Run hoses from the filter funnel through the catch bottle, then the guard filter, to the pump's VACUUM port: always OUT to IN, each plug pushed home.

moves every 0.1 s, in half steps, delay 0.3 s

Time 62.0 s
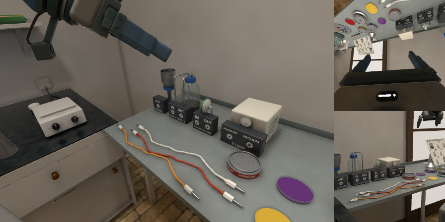C528 R495513329578560521469507595110e400468245

hold
B503500495
B512500482
B523499463
R504502503 B534498446
B541498436
B544497432
R502500500 B544497432
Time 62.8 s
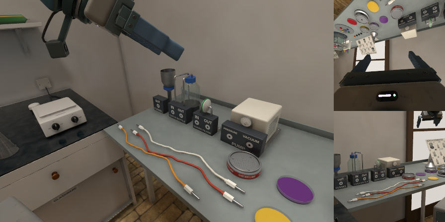C528 R502513329579560515476507597110e401468250

B540497437
B533498451
B522499466
B511500485
R496498499
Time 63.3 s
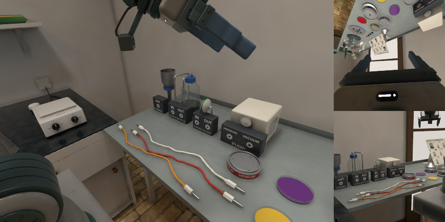C528 R529513324580560496499508600110e411468271

hold
R500500502
hold
hold
hold
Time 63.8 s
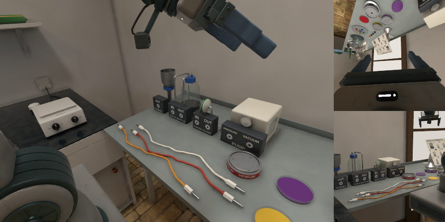C528 R533513323580560493503507600110e415468276

B500500500
R501502504502502500500
R503506510508502501500
R503510521516504504500
R504516529521508505500e522494503
R505522539527512506500e532490505
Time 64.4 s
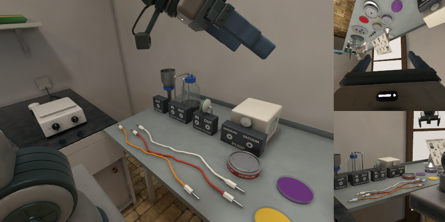C528 R533514324580560493504506600110e415467276

R505528549533516509500e537490509
R504530557539518512500e540488516
R503534567542522514500e544488518
R499538575546526517500e547488523
R497544580550528519500e549490527
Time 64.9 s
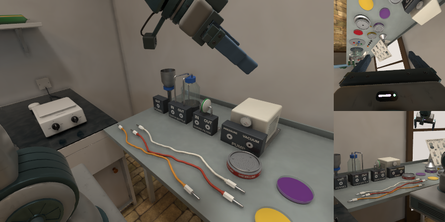C528 R534519333576565500514483598110e421465278

R492548586551532522500e550490533
R487550589551536523500e551492540
R480552594551540525500e550494546
R476554596550544529500e547496551
R472556595548546531500e544500557
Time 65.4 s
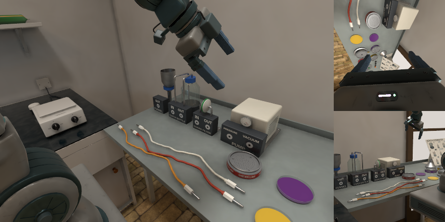C528 R533530354565575512543450575110e434463285

R468558594546548531500
R462558594542550532500
R457558591540552532500
R453558586536552531500e523510566
R452558582534552531500e515512567
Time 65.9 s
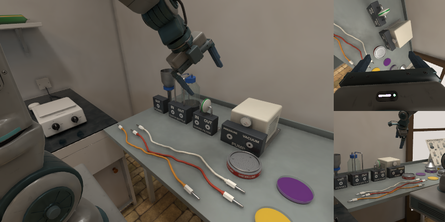C528 R526545379552583522579444525110e445462299

R450554578530550529500
R452554568526548528500
R453550560525546526500
R456546554521542523500
R459542549517538521500
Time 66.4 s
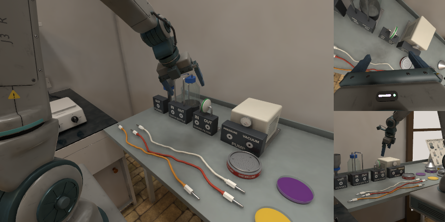C528 R514560400540588527590469470110e451465316

R462536541514534518500
R467530532512528514500
R472526526510522512500
R479520519507518509500
R486512514505512507500
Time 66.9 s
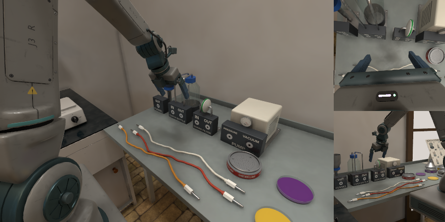C528 R503571413532590528577492437110e451469329

R493506507502506502500
R498502502
R500500500500500500500
hold
hold
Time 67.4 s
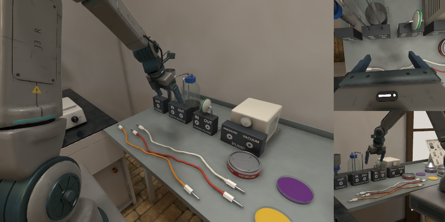C528 R499575417531591529569500428110e450471334

R494504501500492500460
R487508504500482500460
R481512505500472500460
R477516507500466502460
R475518507500462502500
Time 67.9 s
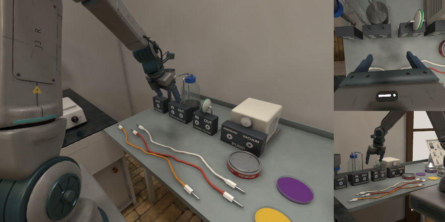C528 R498575417530591530572500431083e450471334

R473518506500462500500
R473516508500462500500
R471518508500460502500
R475518507500460502500
R473516504500462500500
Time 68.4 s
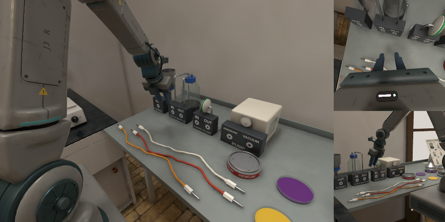C528 R491579419519591537590500456030e455471333

R471516506500462500500
R473518506500462500500
R475518507500462502500
R473518506500462502500
R473516504500462500500
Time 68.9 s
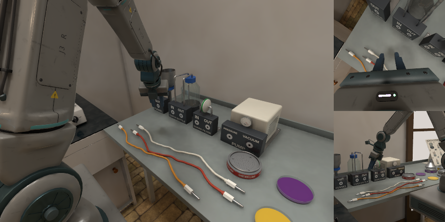C528 R484584421504591541599500490030e464472332

R473518504498462500500
R471516504498460500500
R473518504500460500500
R473518502500462500500
R473518504500462500500e528520514
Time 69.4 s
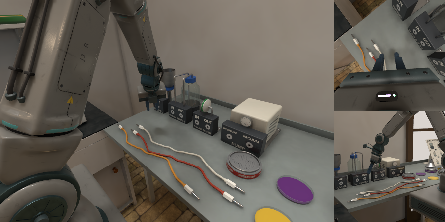C528 R477589422490592539597500524030e474476333

R473518504500462500500
R473518504500462500500
R473522504500462500500
R469526508500464500500
R467536516498476500500
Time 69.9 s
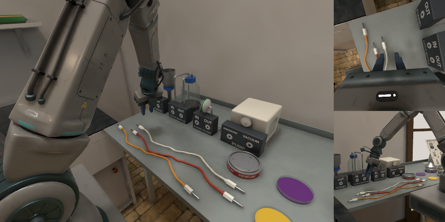C528 R470593423478592533583500556030e483482336

R471540522498488500500
R479534519
R488518512
R495508505
hold
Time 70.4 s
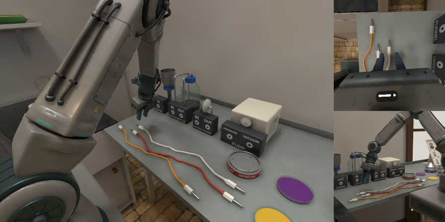C528 R462602427471592526568500573030e487489344

hold
hold
R498514500500504500500
R498532500500510500500
R496544497500512500500
R498544498500512500500
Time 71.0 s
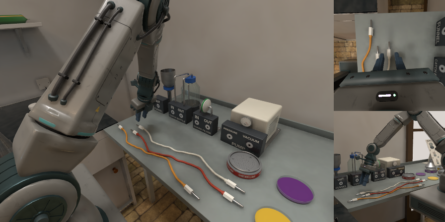C528 R461604428472592526568500573030e487491347

R498538500
R500532500500504500500
R500524500
R500518500
R500512500
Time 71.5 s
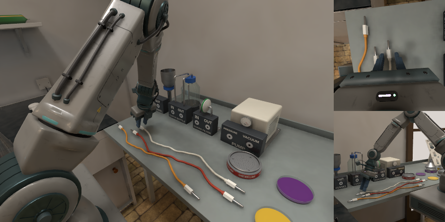C528 R461613428474592529574500567030e487495351

R500508500
hold
hold
R500502500500500500470
hold
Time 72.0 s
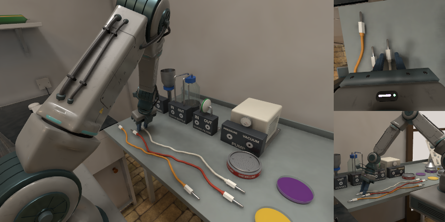C528 R461618428474592529575500567030e487497354

hold
hold
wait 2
R500486498500502500500
R502472500500506500500
R511462506500518500500
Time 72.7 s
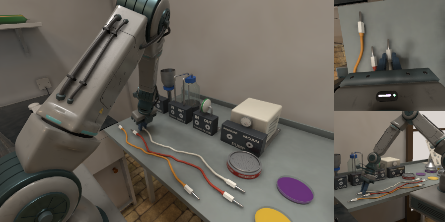C528 R461618428474592529575500567015e487497354

R521464509500530500500
R527466512498536500500
R527468512498536500500
R527470512500536500500
R527472510500536500500
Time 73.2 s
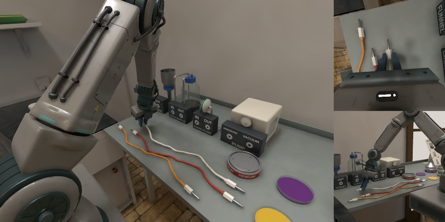C528 R463611429478592532582500557015e483492351

R529476510498538500500
R533480511498538498500
R537488509498538498500
R543490508500536500500
R545496508500536500500
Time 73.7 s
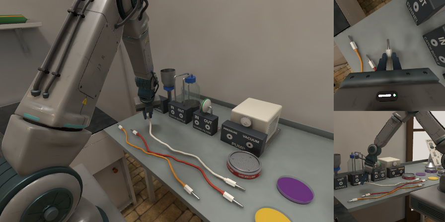C528 R470604432489592537596501527015e474486349

R545498508498538500500
R542500506498538500500
R542502502500536500500
R541504498500536500500
R537504495498538500500
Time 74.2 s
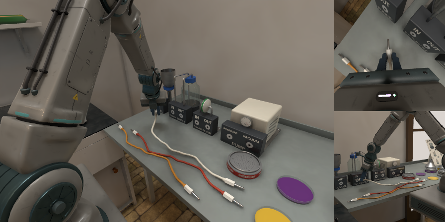C528 R481602434502593538600500494015e466484352

R533506493498538498500
R532508488500538498500
R529512484500536500500
R527516482500536500500
R525520481500538500500
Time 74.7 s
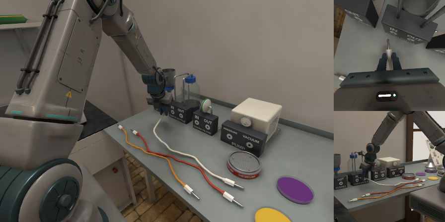C528 R491603434514593534592500461015e459486356

R523522481500536500500
R519518482498528500500
R514514486498520500500
R507506493500512500500
hold
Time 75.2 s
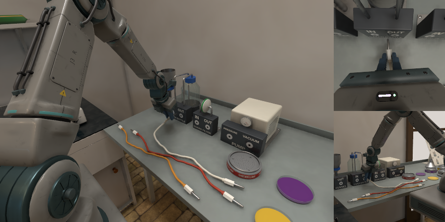C528 R498607429524593528575501433015e452489361

hold
hold
hold
R506502503
R511504508
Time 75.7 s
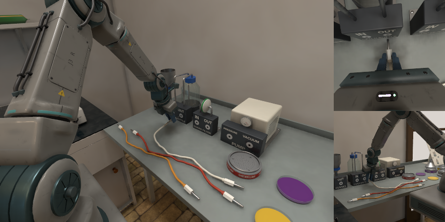C528 R500609428527593526568501426015e449490363

R514504512
R512502512
R512500512
R514498512
R514500514
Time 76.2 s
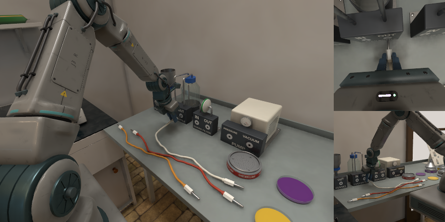C528 R502610429527593525568500426015e451492364

hold
hold
hold
R502500500
R507500505
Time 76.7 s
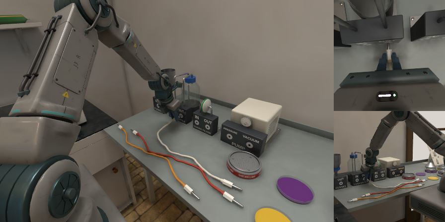C528 R504609431527593525568500426015e452493365

R514500512
R521500519
R523500522
R525500522
R527502524
R518502517
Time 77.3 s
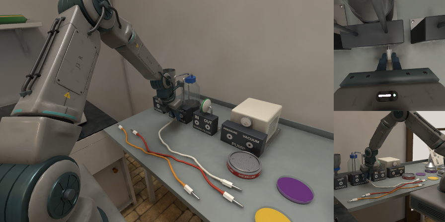C528 R505609433526593525568500426015e453494366

R514500514
hold
hold
R503500505
R496500497
R495500495
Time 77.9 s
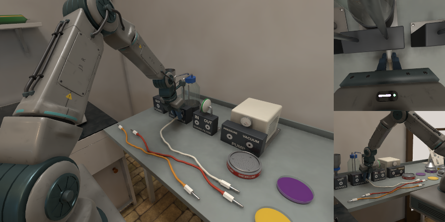C528 R507609435526594524568500426015e455496367

hold
hold
R497500493498500500515
R497500495
R496498497
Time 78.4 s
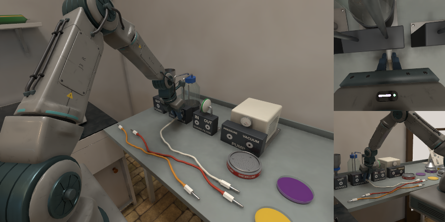C528 R507610435527593526568501427015e455495366

hold
R498496498
R493484493
R484468486
R471452476500492500500
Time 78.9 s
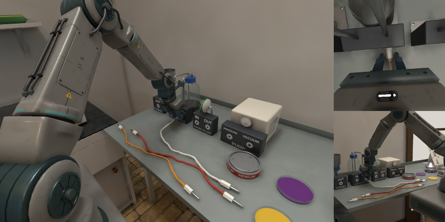C528 R506610434527593525568500427030e454495366

R460448470500484500500
R459462474500474500500
R462482484500466500500
R467496489500462500500
R467498489500460500500
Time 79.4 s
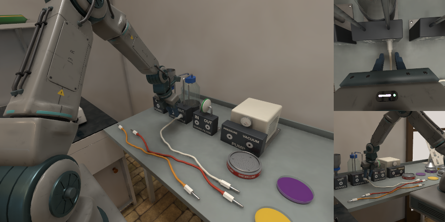C528 R501601429526593527572500431030e451487359

R465498487500460500500
R465496487502462500500
R465496487502462500500
R467498487500462502500
R465498489500462502500
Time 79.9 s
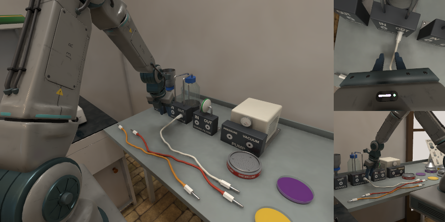C528 R492598426516593534591500458030e457481350

R465498489500462500500
R465496487500462500500
R466498485500462500500
R467496487502462500500
R465496487502460502500
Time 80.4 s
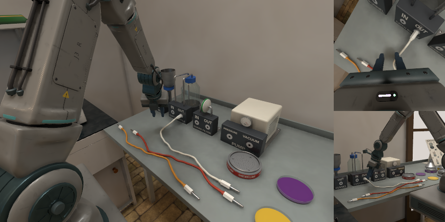C528 R483598423504593538600500491030e466478343

R466498485500460502500
R466498485500462500500
R464498485500462500500
R466498485500462500500
R468500485500462502500
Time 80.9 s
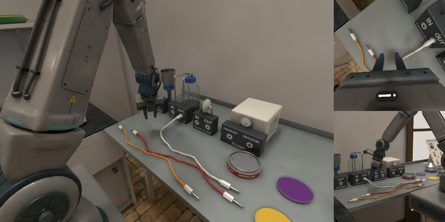C528 R474597419490592537597500526030e474478337

R466498485500462502500
R464500487500462500500e514508498
R461508490500464500500e511510508
R463524503500474500500
R469534516500486502500
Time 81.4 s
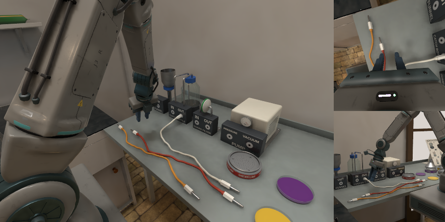C528 R465597415478592531582500557030e481480335

R477532519
R486520512
R495508505
hold
R500500500
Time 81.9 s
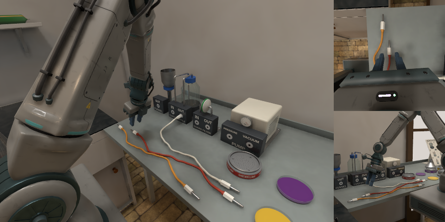C528 R456603416472592526569500572030e483484341

hold
R500502500
R498516500500504500500
R498532502500508500500
R498542502500508500500
R500544500500508500500
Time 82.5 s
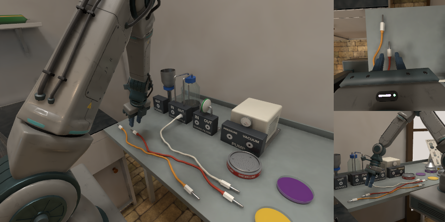C528 R456604417472592526569500572030e483485342

R500540500
R498532500
R500524500
R500516498
R500510500
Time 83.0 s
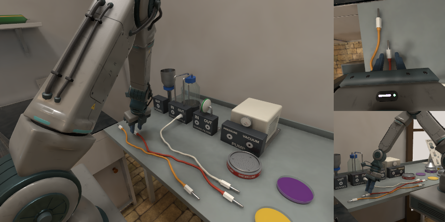C528 R455614417474592528574501568030e483490348

R500508500
hold
hold
R500502500500500500470
hold
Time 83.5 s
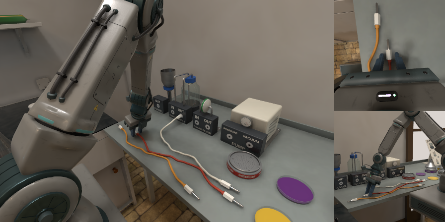C528 R455618417474592528574500568030e484492351

hold
hold
hold
hold
R502488502500502500500
R507476511498506500500
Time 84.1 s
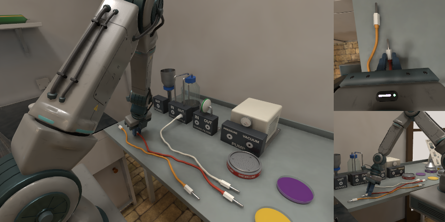C528 R455618417474592528574500568015e484492351

R521474535498518500500
R534482559500530500500
R542490573500536500500
R544492573500538498500
R544494573500538498500
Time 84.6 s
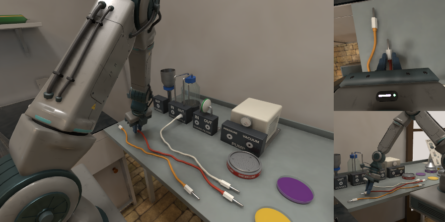C528 R457614420476593529578500563015e482491350

R542494573500538498500
R544494573500538500500
R542492571500538500500
R537494564498538500500
R527494552498536498500
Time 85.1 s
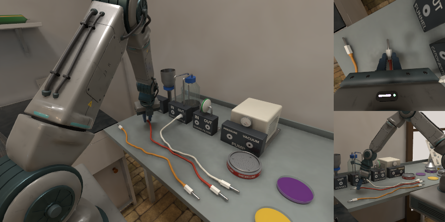C528 R468612439487593535594500534015e474494358

R511494534500536498500
R499496518500538500500
R493496509500538500500
R489496507500538500500
R487496506500538498500
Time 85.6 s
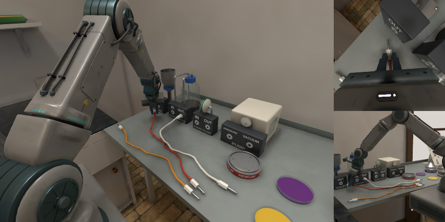C528 R476611454499593537600500501015e464499367

R487496506500538498500
R489498508500536500500
R491498509500536500500
R491498509498538500500
R486498510498538500500
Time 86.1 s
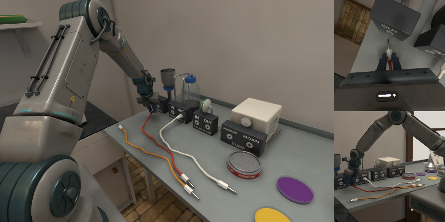C528 R473610456512593535595500467015e448499370

R488496510500538500500
R491498509500536500500
R491498507500528498500
R493500507500520498500
R497498504500510500500
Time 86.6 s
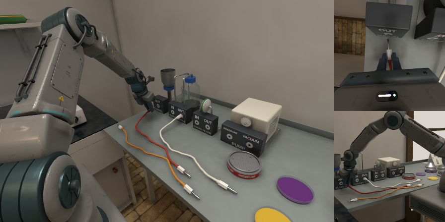C528 R470609459522593529579500438015e434504374

R502500502
hold
hold
R500500500500502500500
hold
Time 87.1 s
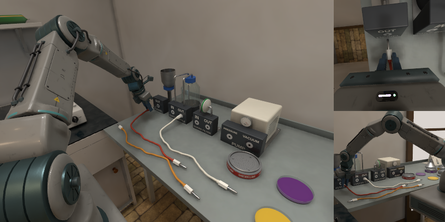C528 R469609461527593525568500427015e428507375

hold
hold
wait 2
R507500505
R515502510
R516502512
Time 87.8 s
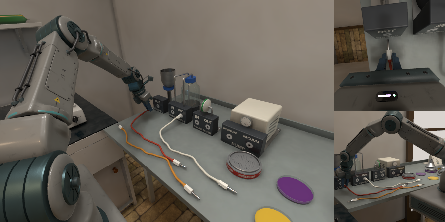C528 R469609461527593525568500426015e428508375

R514500512
R512500512
R516500512
R511502508
R506500503
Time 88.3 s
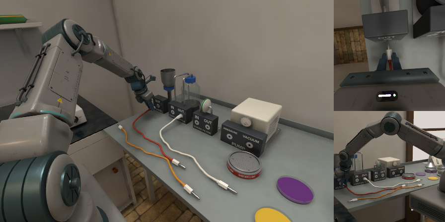C528 R472609463527593525568500426015e430510377

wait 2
R513500510
R520500517
R527500522
R525500522
R529502524
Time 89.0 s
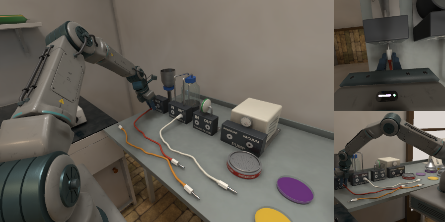C528 R473609465527593525568500426015e432511378

R525502522
R520500515
hold
hold
R508500503
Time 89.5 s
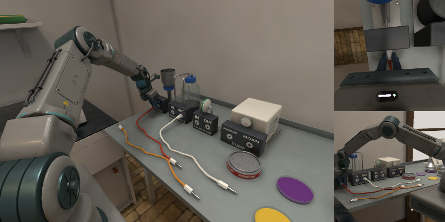C528 R476609468526594523568500426015e435515380

R499500496
R497500493e480492495
R497500493
hold
R499498494
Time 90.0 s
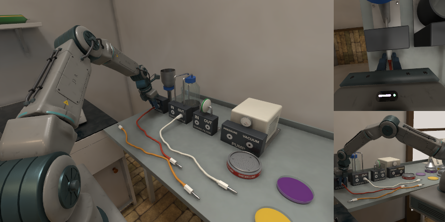C528 R476609468526593525568500427015e435514379

R497498493
R497498493498500500515
hold
R498498498
hold
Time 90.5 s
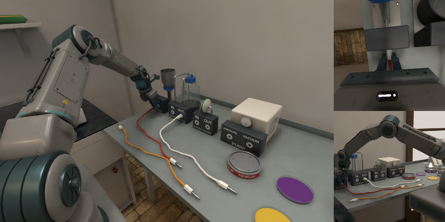C528 R476609468527593526568501427015e433514379

R500498498
R495484491
R488468482500502500500
R483452465500508500500
R483448447500516500500
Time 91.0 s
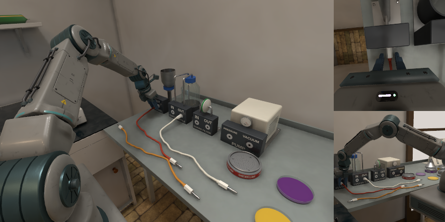C528 R475609467527593525568500427030e433513379

R498462431500526500500
R513482425500534500500
R521496424498538500500
R521498424498538500500
R521498422498538500500
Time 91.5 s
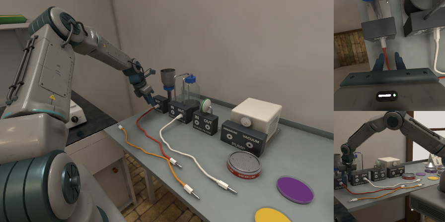C528 R473599456529593523560501420030e427502371

R523498423500540500500
R523498424500540500500
R521498424498538500500
R521498424498538500500
R521498424498538500500
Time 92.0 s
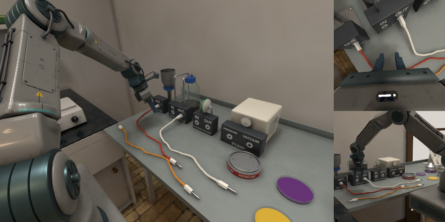C528 R478598437535593511529501404030e421496365

R521498424500538500500
R521498424500538500500
R519498424498538502500
R519498424498538502500e491496491
R521498424500538500500
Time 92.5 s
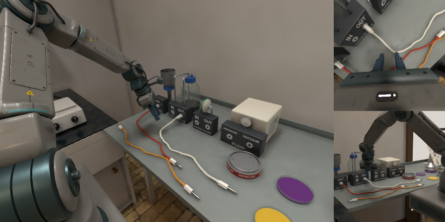C528 R484598417536593499495501400030e418493361

R519498424500538500500
R519496424498538500500
R519498424498538500500
R519498424500538500500
R519498424500538500500
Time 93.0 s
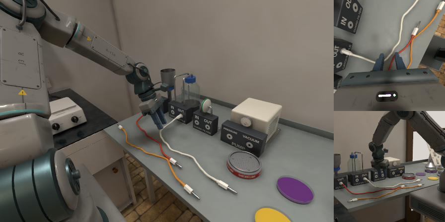C528 R489597397533593487462501408030e416490358

R521502424500536500500
R521510426498534500500
R523524439498522500500
R522534457500510500500
R518530474500504500500
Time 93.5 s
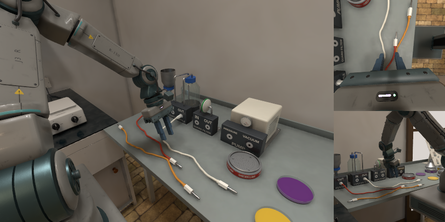C528 R495597377527594477433501426030e418488357

R510518485
R505508495
hold
hold
hold
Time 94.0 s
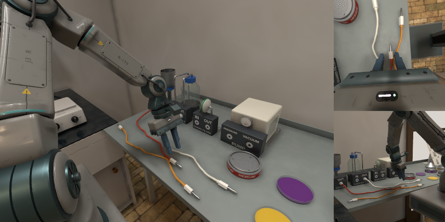C528 R499603367524593473425500434030e424490360

R499510506495500509514
R498522512490502517500
R500534514487502522500
R500538514486502524500
R501536508492502517500
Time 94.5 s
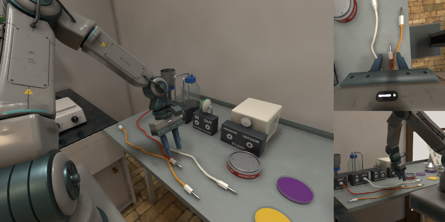C528 R500605367520594471425495434045e425491361

R499534504497502508500
R498526500
R500518502
R502514500
R500512500
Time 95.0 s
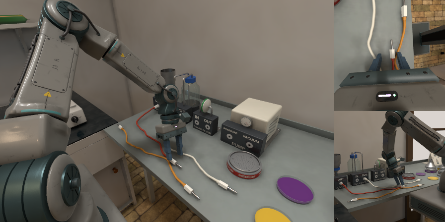C528 R499614370507593463426480436044e434499370

hold
R500508498500500500477
hold
R498506498498500502500
hold
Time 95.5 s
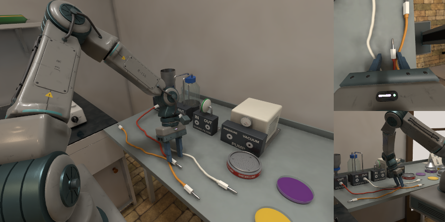C528 R500616370507593464425481436043e435501371

R502504500503500496500
R504508501510500487500
R504510503513500480500
R506510503514500476500
R504508501509498479479
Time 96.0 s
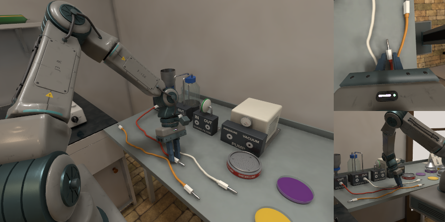C528 R499617370509593465425483436020e435501371

R504506501506498489500
hold
hold
hold
hold
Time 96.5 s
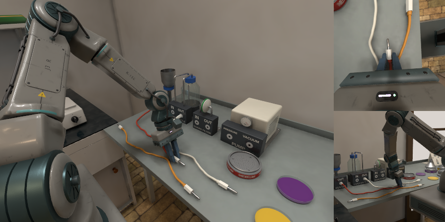C528 R500618371523594473424500435015e428499369

R500492500
R500476502
R498456514500490500500
R496444528500478500500
R494446540500468500500
R493456546500464500500
R493466549500462500500
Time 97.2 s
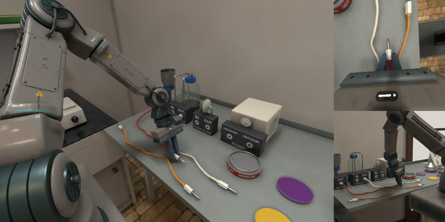C528 R500613372524594474426500433015e426496367

R491474549502462500500
R491482551502462500500
R490490553502462500500
R490496553500462500500
R490500553500462500500
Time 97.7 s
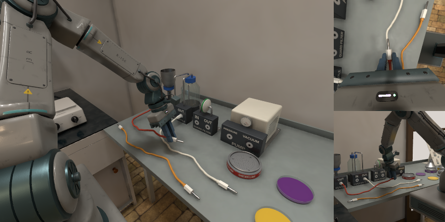C528 R498602383530594482451500413015e423490359

R488502553502462502500
R488502553502462502500
R488502553502462500500
R488502553502462500500
R488502555500462502500
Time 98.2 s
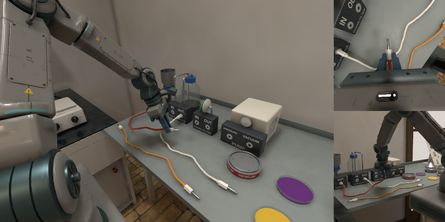C528 R495601397534594494483500401015e424488358

R490502555500462502500
R488504555502462500500
R488502553502462500500
R486502553502462500500
R488504553500462502500
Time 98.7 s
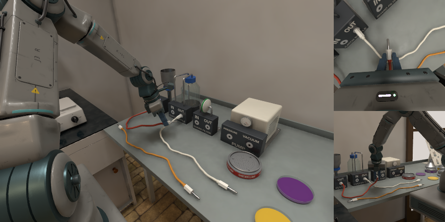C528 R492602411533594506517500402015e428488359

R488510555500464502500
R490516557500464502500
R492528559502464500500
R496534558502468500500
R504526543500480500500
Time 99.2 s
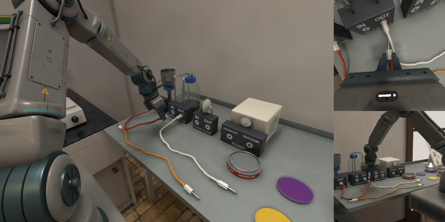C528 R489603425529594516549500413015e435489361

R510512528
R510502514502498500500
R507500507
hold
hold
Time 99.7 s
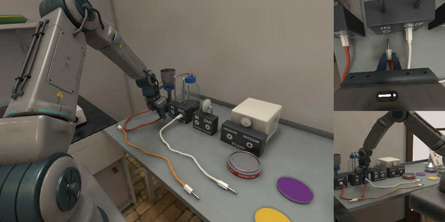C528 R488609438525594522567500426015e442495367

hold
R507502507
R514502514
R516502514
R512500512
R512500512
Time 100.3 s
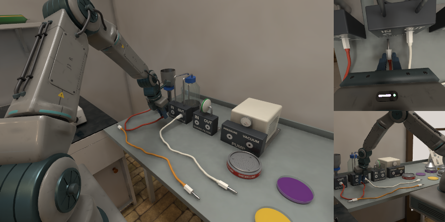C528 R490609439525594523568500426015e443496368

R514500512
R509500507
R505500505
R503500505500500500500
hold
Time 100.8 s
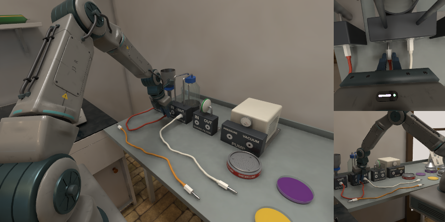C528 R493610442525594523568500426015e446498370

hold
R512500512
R520500519
R525500522
R525500524
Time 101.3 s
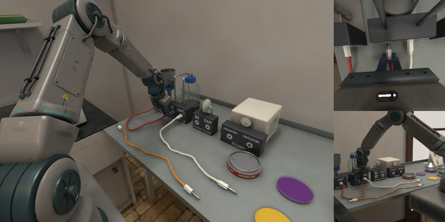C528 R493609443524594522568500426015e446498370

R529500526
R523500523
R520500519
hold
hold
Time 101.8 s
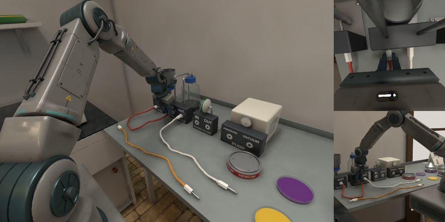C528 R497610445523595521568499426014e449501372

R505500505
R496500497
R495500495
hold
hold
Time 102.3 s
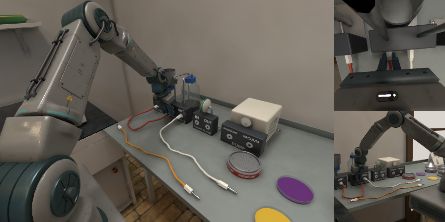C528 R497610446523595522568500427014e449501372

R497500495500500500517
hold
hold
R498498500
R498496500
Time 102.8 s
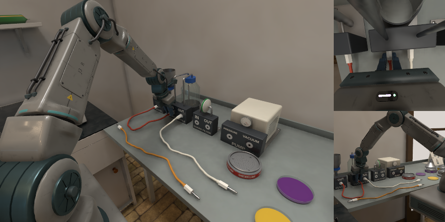C528 R497610445523595523568501427030e449500371

R495484491e483490493
R488468482500502500500e476476484
R483454463500508500500e472458468
R488448446500514498500e472450458
R506462430500524498500e475458462
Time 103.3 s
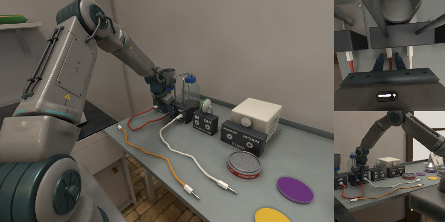C528 R496608444524594523568501427031e447499370

R525482423500532500500e480472473
R536496418498538500500e484482482
R536498418498538500500
R536498418500538500500
R536498418500538500500
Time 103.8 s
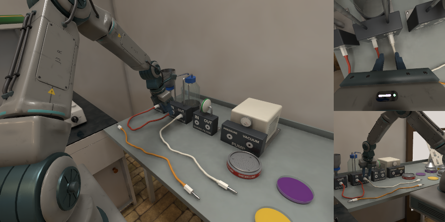C528 R497599428528594518552501415031e441489362

R536498418498538498500
R536498416498538498500
R536498418498538500500
R536498418500538500500
R536498418500538498500
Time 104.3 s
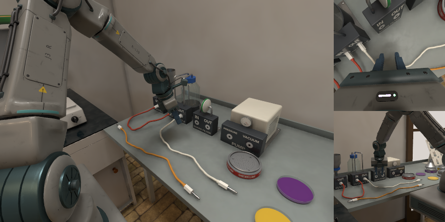C528 R506598407534594507521500402031e439485357

R534498416498538498500
R534498416498538500500
R534498418498538500500
R534498418500536500500
R532498418500536500500
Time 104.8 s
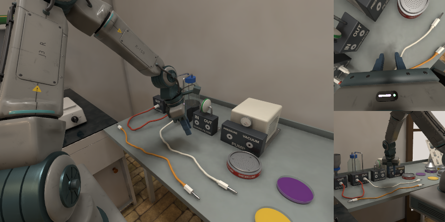C528 R516598386535594495486500401031e439483355

R534498418498538498500
R534498418498538498500
R532498420498538500500
R534498418500538500500
R534504420498534500500
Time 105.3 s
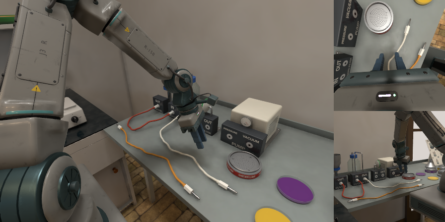C528 R525597364532593484454500411031e443483355

R533512426498530500500
R531524440498520500500
R528532458500510500500
R518528474
R512518488
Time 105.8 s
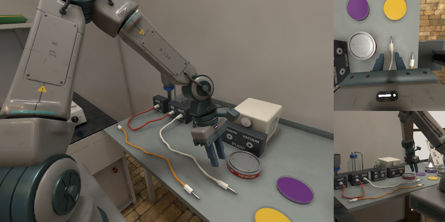C528 R534599344525593474429500429031e452485356

R503508496
R502502498
hold
R500500500
R500502502
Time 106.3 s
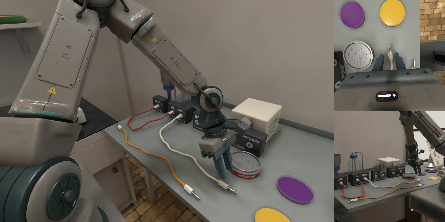C528 R537604339525593474428500431031e460487357

R498516500
R496532499500498500500
R494542499500496500500
R494544499
R496540499
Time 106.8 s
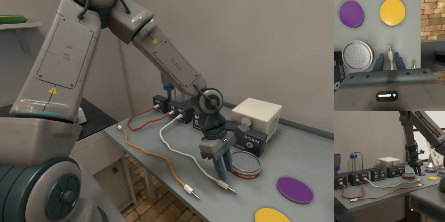C528 R537606339525593474428500431031e461488358

R498532500
R500524500
R500516500
R500512500
R500508500
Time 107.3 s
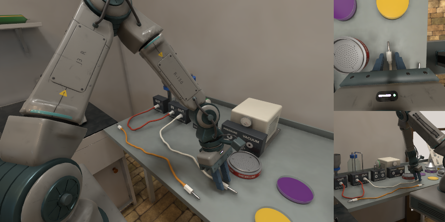C528 R536616339525593474429500429031e466492361

hold
R500508500500498500469
hold
hold
hold
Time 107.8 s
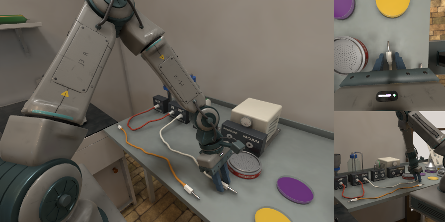C528 R536618339526593475429500429031e467493361

hold
hold
R502492500
R502476502500498500500
R498454516500488500500
R491442533500478500500
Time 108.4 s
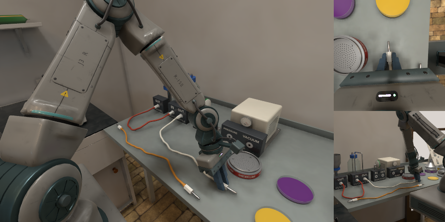C528 R536618339526593475430500429015e467493361

R487444547500468500500
R484454554500462500500
R484466556500460502500
R484474558500460502500
R483484560500462500500
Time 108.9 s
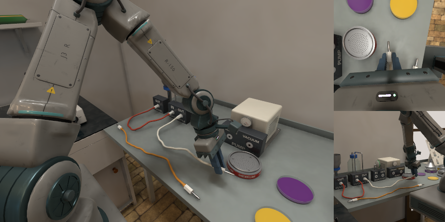C528 R534606346530593480444500417015e459486356

R483492562502462500500
R481498562502460500500
R481500560502460500500
R481502562500460502500
R481504562500462502500
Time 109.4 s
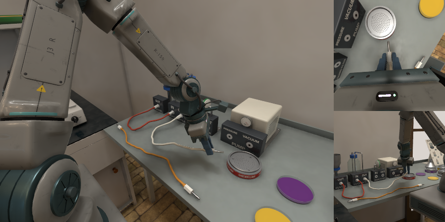C528 R529601362534594491476500403015e452481351

R481504562502462502500
R479502562502460500500
R479502562502460500500
R479502564500460500500
R481502562500462502500
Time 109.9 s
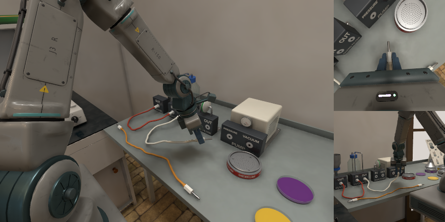C528 R524601378534594504511500401015e453479349

R479504562502462502500
R481508564502460502500
R481514564502460500500
R485526564500464500500
R489536561500468500500
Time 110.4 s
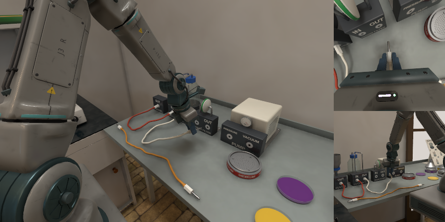C528 R519602394530594516545500411015e457479348

R499530546500478500500
R510514530
R510502514502498500500
R505500507
R502500502
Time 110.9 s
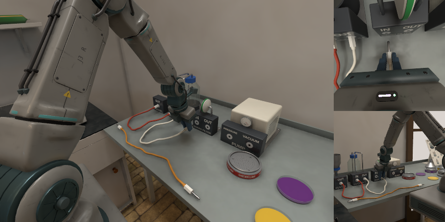C528 R517609409525594523568500426015e465485353

hold
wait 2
R505502505
R511504510
R514504512
R512500512
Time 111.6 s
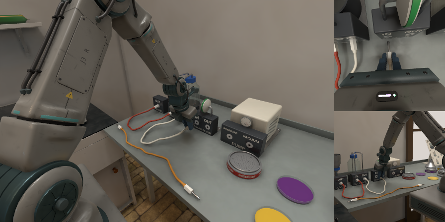C528 R518609410525594524568500426015e467486353

R512498512
R514498514
hold
hold
R502500500500500500500
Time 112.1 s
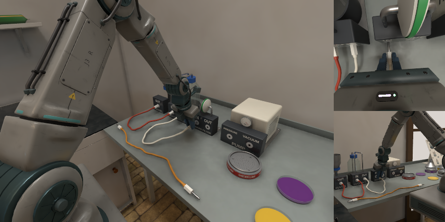C528 R521610413525594523568500426015e468488355

hold
R504500503
R511500510
R520500517
R525502522
R523500522
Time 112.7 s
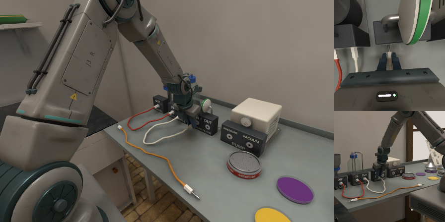C528 R522610414525594523568500427015e469489355

R527500524
R525500524
hold
hold
R505500505
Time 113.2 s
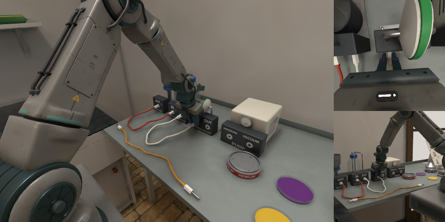C528 R525610417524595521568499426015e471492357

R496500497
R495500495
hold
hold
R497498495500500500515
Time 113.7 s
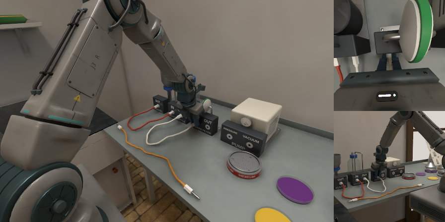C528 R525610417524594523568500427015e472491357

hold
hold
hold
R498498500
R491484493
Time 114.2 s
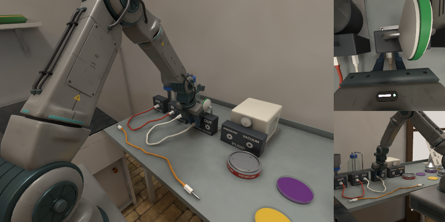C528 R525610417525594524568500427030e471491357

R484468482500502500500
R477452464500510500500
R471448451500518500500
R473464446500528500500
R484484443498536500500
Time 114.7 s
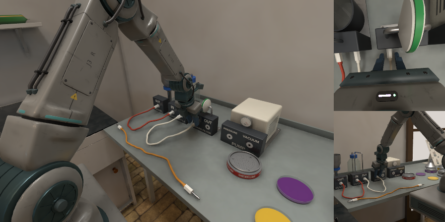C528 R523606415525594523568500426030e469488354

R492496442498538500500
R492498442498540500500
R490498442500540500500
R490498444500540500500
R490498442500540500500
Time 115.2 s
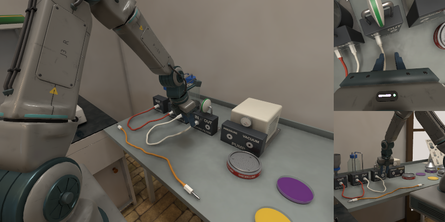C528 R518599401530594516547500412030e456480349

R490498442498540500500
R490500442498540500500
R490498442498540500500e461502506
R488498442498540500500
R488498442498538500500
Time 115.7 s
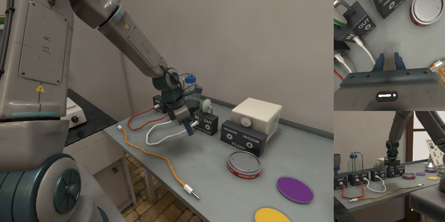C528 R516598386534594505512501401030e447478348

R488498442500538498500
R490498442500540498500
R488498444498540500500
R488498444498540500500
R488498442498540500500
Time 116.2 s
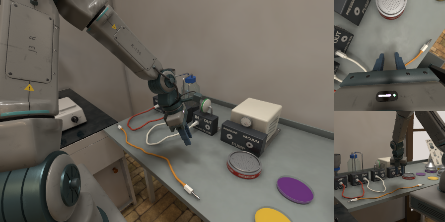C528 R513598371534594492477500403030e438479349

R486498441500540500500
R488498444500538500500
R486500443498538500500
R488502442498540500500
R490508440498538500500
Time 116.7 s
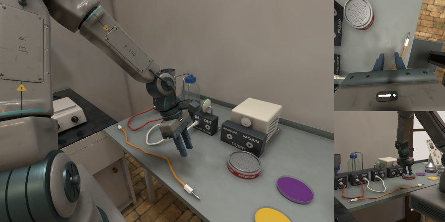C528 R510597356529594480444500417030e433479349

R502522446500526500500
R510534455500514500500
R514532472
R508520483
R503508492
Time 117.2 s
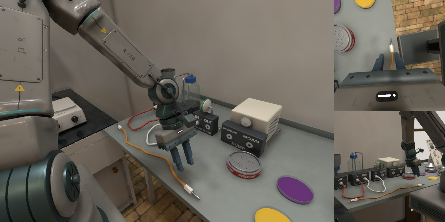C528 R507599341522593472421500439030e434480351

hold
hold
hold
R498516500499498504500
R496534499497496508500
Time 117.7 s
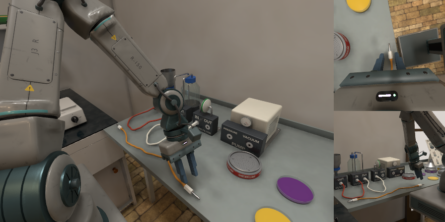C528 R510604337521593471419500441030e440482353

R496544499497494508500
R496542501497494506500
R496536499
R500532500
R500524500
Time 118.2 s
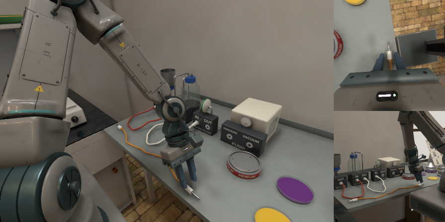C528 R509611337518594470421496438030e444485357

R500516500
R500510500
R500508500
R500506500
R500506500500500502471
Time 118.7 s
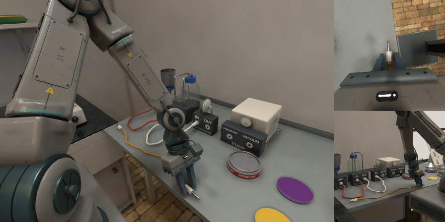C528 R509617337518594470422495438030e450489361

hold
hold
R502500500500500500503
hold
hold
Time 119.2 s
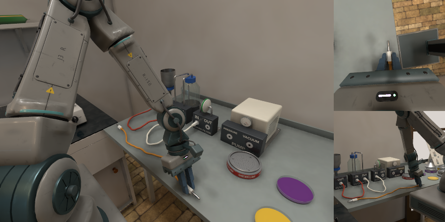C528 R509618337518594470422495438015e450489361

hold
hold
R500500500500500500481
hold
hold
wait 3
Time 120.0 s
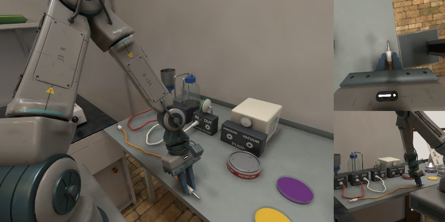C528 R509617337518594470422495438019e450489361

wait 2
R505486497
R514472490
R541472469
R568484451500502500500
R585492441502504498500
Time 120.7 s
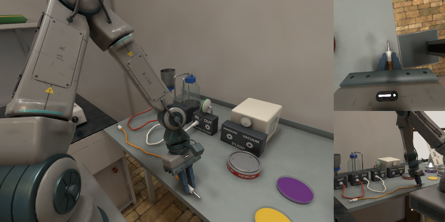C528 R510616337518594470422495438015e450488360

R587492440
R585492439502502498500
R587492442
R590490450502498498500
R591486469503492496500
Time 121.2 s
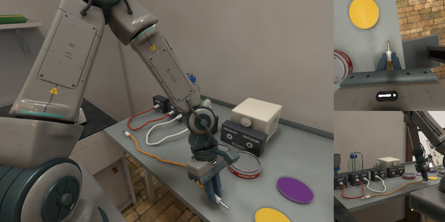C528 R528612324518594471421496439015e464486354

R579482511503480496500
R562480557502468498500
R557478581502462498500
R559480583502460498500
R554486572502460500500
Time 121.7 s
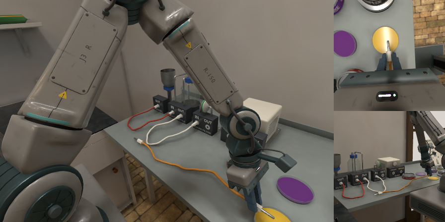C528 R550608318522594475427499432015e481487346

R546490563502460500500
R533492549502460498500
R525494540502460498500
R517496535500460500500
R516498533500460500500
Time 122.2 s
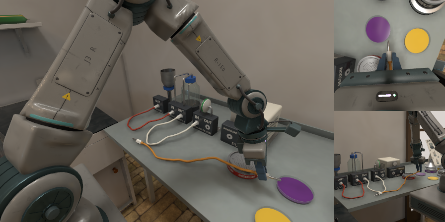C528 R563605337529594485455499411015e483487345

R512500532502460500500
R510498530502462500500
R506498531500462500500
R499500532500460500500
R493502531500460500500
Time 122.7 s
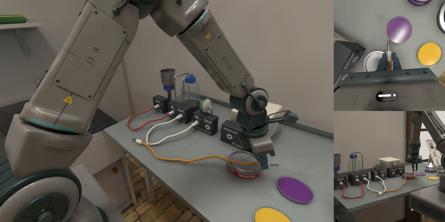C528 R567604346533594496490500401015e487486339

R492502529502460500500
R488504531502460500500
R486504528500460500500
R482506530500460500500
R480508529500460500500
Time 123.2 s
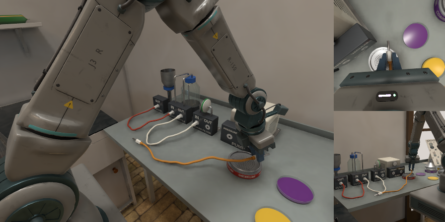C528 R566604354532594508525500403015e491484331

R476510529502462502500
R476510529502462502500
R481508521500470500500
R486504514500480500500
R493502509500490500500
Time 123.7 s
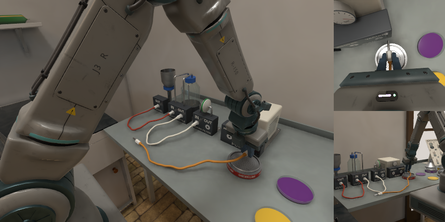C528 R561607362527595519557500418015e495484324

hold
R500500500
hold
hold
hold
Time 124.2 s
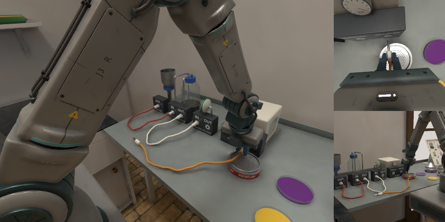C528 R559608365524594522567500426015e497484321

R504506503
R507514505
R509512507
R507504507
R507498507
R511500510
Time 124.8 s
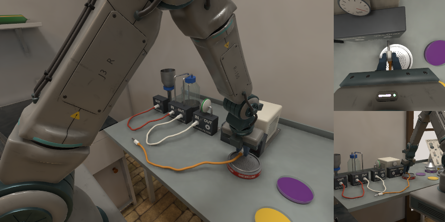C528 R560609365524595522567500426015e498485322

R514500512
R514500512
R509500507
hold
hold
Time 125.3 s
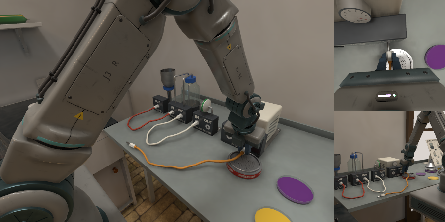C528 R563609368524594522567500426015e500487323

R511500510
R518500517
R525500522
R523500520
R527500522
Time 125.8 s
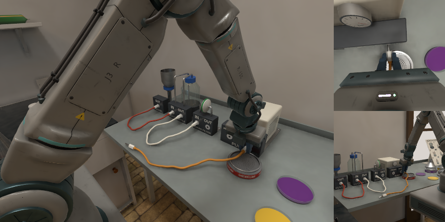C528 R564609369524595522567500426015e500488324

R527502524
R518500515
R514500512
hold
hold
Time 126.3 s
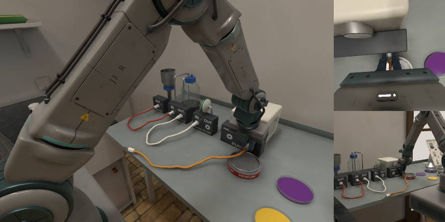C528 R567609372523595521567500426015e502490327

R506500503
R497500495
R495500495
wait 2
R495498495500500502515
hold
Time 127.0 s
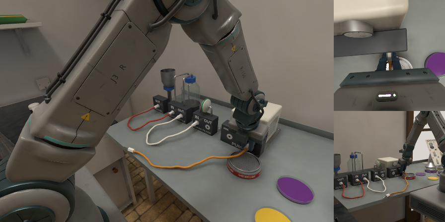C528 R567610372525594522567500426015e502490326

hold
hold
R496494497
R489480490
R474462484500496500500
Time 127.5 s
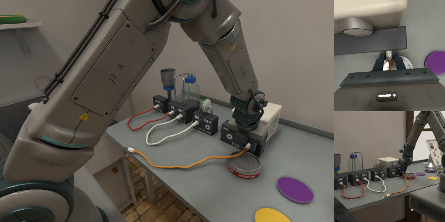C528 R566609371524595522567500426030e501489325

R456446482500488500500
R441452488500478500500
R432472498500470500500
R430492510500464500500
R431496514502460500500
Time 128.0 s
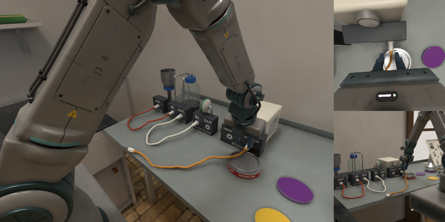C528 R560601368523595523571500430030e496483321

R431498514502460500500
R431498514502460500500
R429498516500460500500
R429498514500460500500
R430498512500460500500
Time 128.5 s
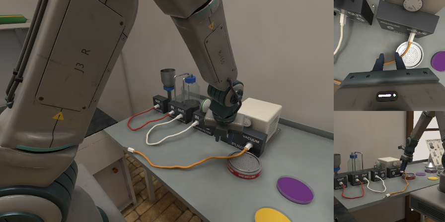C528 R541598370514594530590500457030e491477312

R432498512502462500500
R432498512502462502500
R430498512500460502500
R430498512500460500500
R432498512502460500500
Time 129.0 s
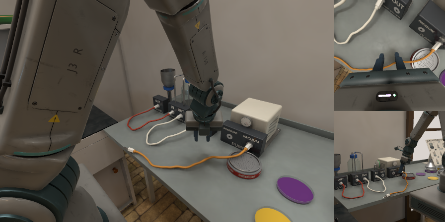C528 R523598374503594534600499491030e489475307

R430498512502460502500
R432498512500462502500
R430500512500462500500
R430498512502460500500
R430498510502460502500
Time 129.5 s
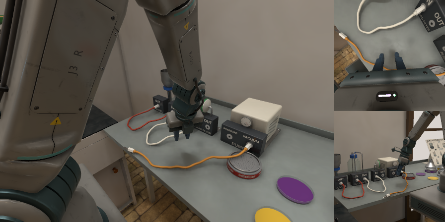C528 R505597377491594533596500527030e489475305

R432498510500462502500
R432498510500462500500
R430498510500460500500
R430498508502460502500
R432498510502460502500
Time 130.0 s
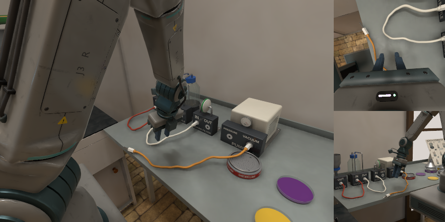C528 R487597380480594528581500559030e489475306

R432500510500462502500
R430504512500462500500
R435516515500470500500
R447530517500482500500
R462534515500492502500
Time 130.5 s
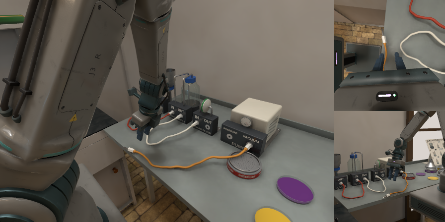C528 R468597382470594519555500583030e490477311

R476526511
R489514505
hold
hold
hold
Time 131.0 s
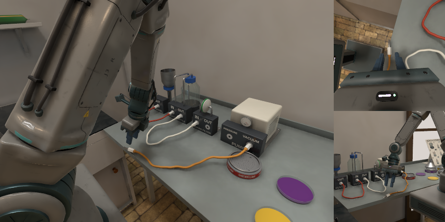C528 R458603386468593515545501590030e492481322

R498516502498504500500
R495532505494508501500
R493542505492510501500
R495542503494508501500
R496538501496506499500
R500532502
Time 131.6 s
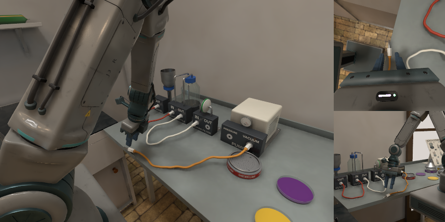C528 R457607386468594515547503588030e492482326

R500524500
R500516500
R500510500
R500506500
hold
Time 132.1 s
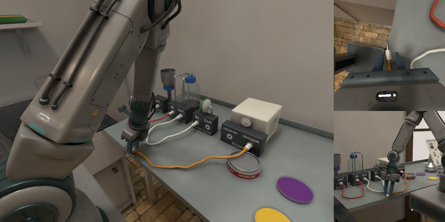C528 R456616387468594513551505586030e493487335

hold
R500500500500500500470
hold
hold
hold
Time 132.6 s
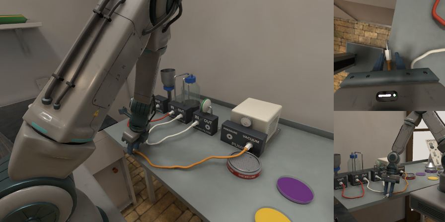C528 R456618387468594513551505586030e493488336

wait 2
R500486500
R502470500500502500500
R514454502500512500500
R528446504500526500500
R539450508502534500500
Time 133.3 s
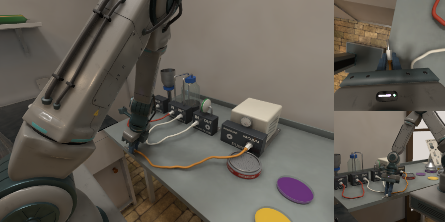C528 R456617387468594513551505586015e493488335

R544460506500538500500
R548470507500540500500
R547474509500540498500
R547482509500540498500
R549488509500540498500
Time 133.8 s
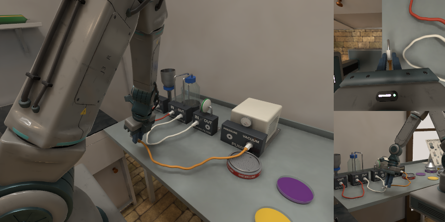C528 R464605388472594520569505572015e489479324

R551494507500540498500
R551498507500540498500
R551502507500540498500
R551502507500540498500
R552502505498540498500
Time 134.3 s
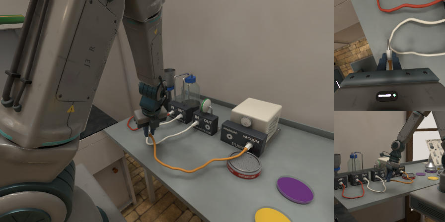C528 R476601390482594529590504543015e484475320

R550502505498540498500
R552502505498540498500
R552502505500540498500
R552502505500540498500
R552502505498540498500
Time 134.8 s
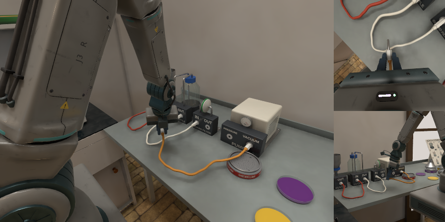C528 R490601392495594533600503508015e480474323

R552502505498540498500
R550502503498540498500
R552502503498540498500
R552504503498540498500
R554510506500540500500
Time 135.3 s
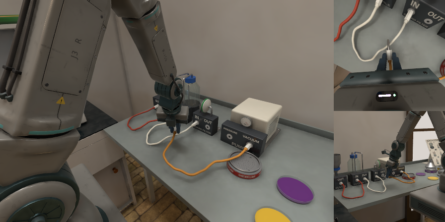C528 R503602394508595532596502472015e476475329

R554518506500540500500
R558528506498538500500
R557534510498534498500
R547526513498522498500
R530514514500510498500
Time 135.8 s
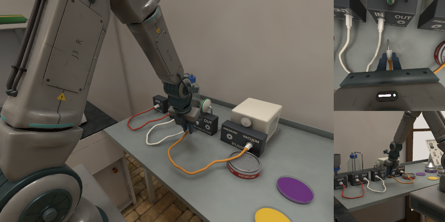C528 R517604395519595526579501439015e473478338

R515502510500504500500
R507500505
hold
hold
hold
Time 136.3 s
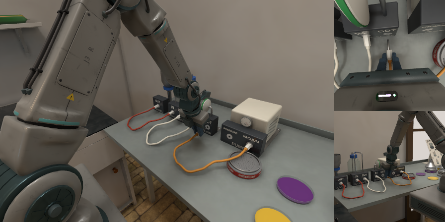C528 R527609398524595522568500426015e474484347

R507500505
R515500510
R516500512
R512498512
R512498512
R514500512
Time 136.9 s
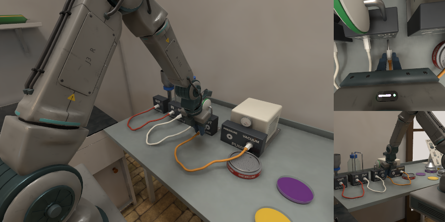C528 R529609399524595521568500426015e475485348

R511500508
hold
hold
R512500512
R521500519
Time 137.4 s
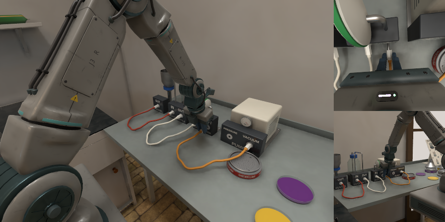C528 R531609402523595521568500426015e477487349

R527500524
R527500524
R529500526
R525498522
hold
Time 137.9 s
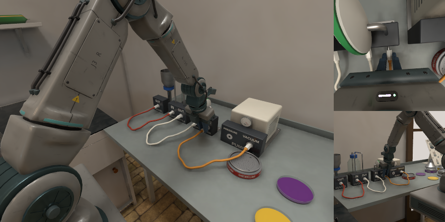C528 R533609404522595520568500426015e478488350

hold
R507498505
R498498498
R495498495
hold
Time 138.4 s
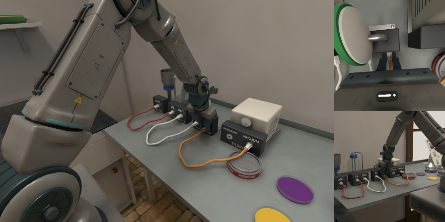C528 R535609405522596520568500426015e479490351

hold
R497496495500500500515
hold
hold
hold
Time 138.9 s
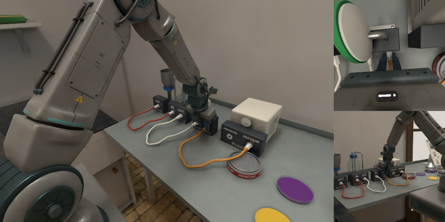C528 R535609405524595522568500426015e478489350

R498498498
R493486493
R486472488500500500530
R477454478
R470440471502500498500
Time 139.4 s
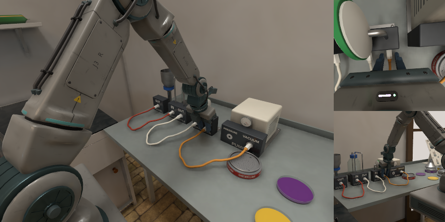C528 R534609405524595522568500426030e478488350

R464428467503500496500
R461424464503500496500
R459424464505500495500
R459424462505500495500
R459422462505500495500
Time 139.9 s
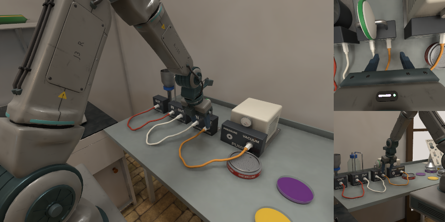C528 R528596399525594523568500426060e470478341

R461426464505500495500
R470442471505500495500
R480464483
R491484493
hold
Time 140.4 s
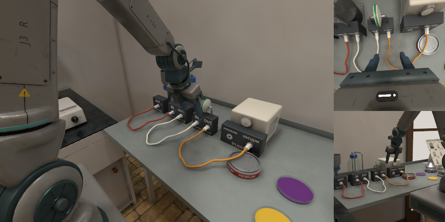C528 R517576389530591528568500426060e455467322

hold
hold
hold
hold
hold
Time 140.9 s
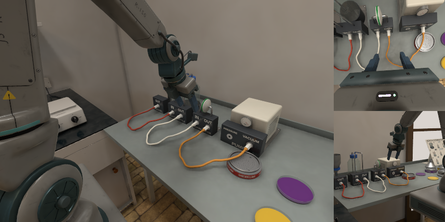C528 R515571387531591528568500426060e452465316

hold
hold
hold
hold
hold
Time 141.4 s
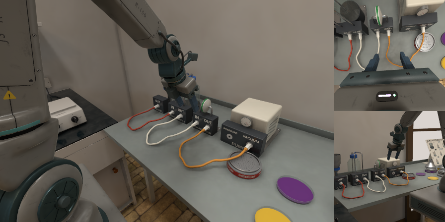C528 R515571387531591528568500426060e452465316

done
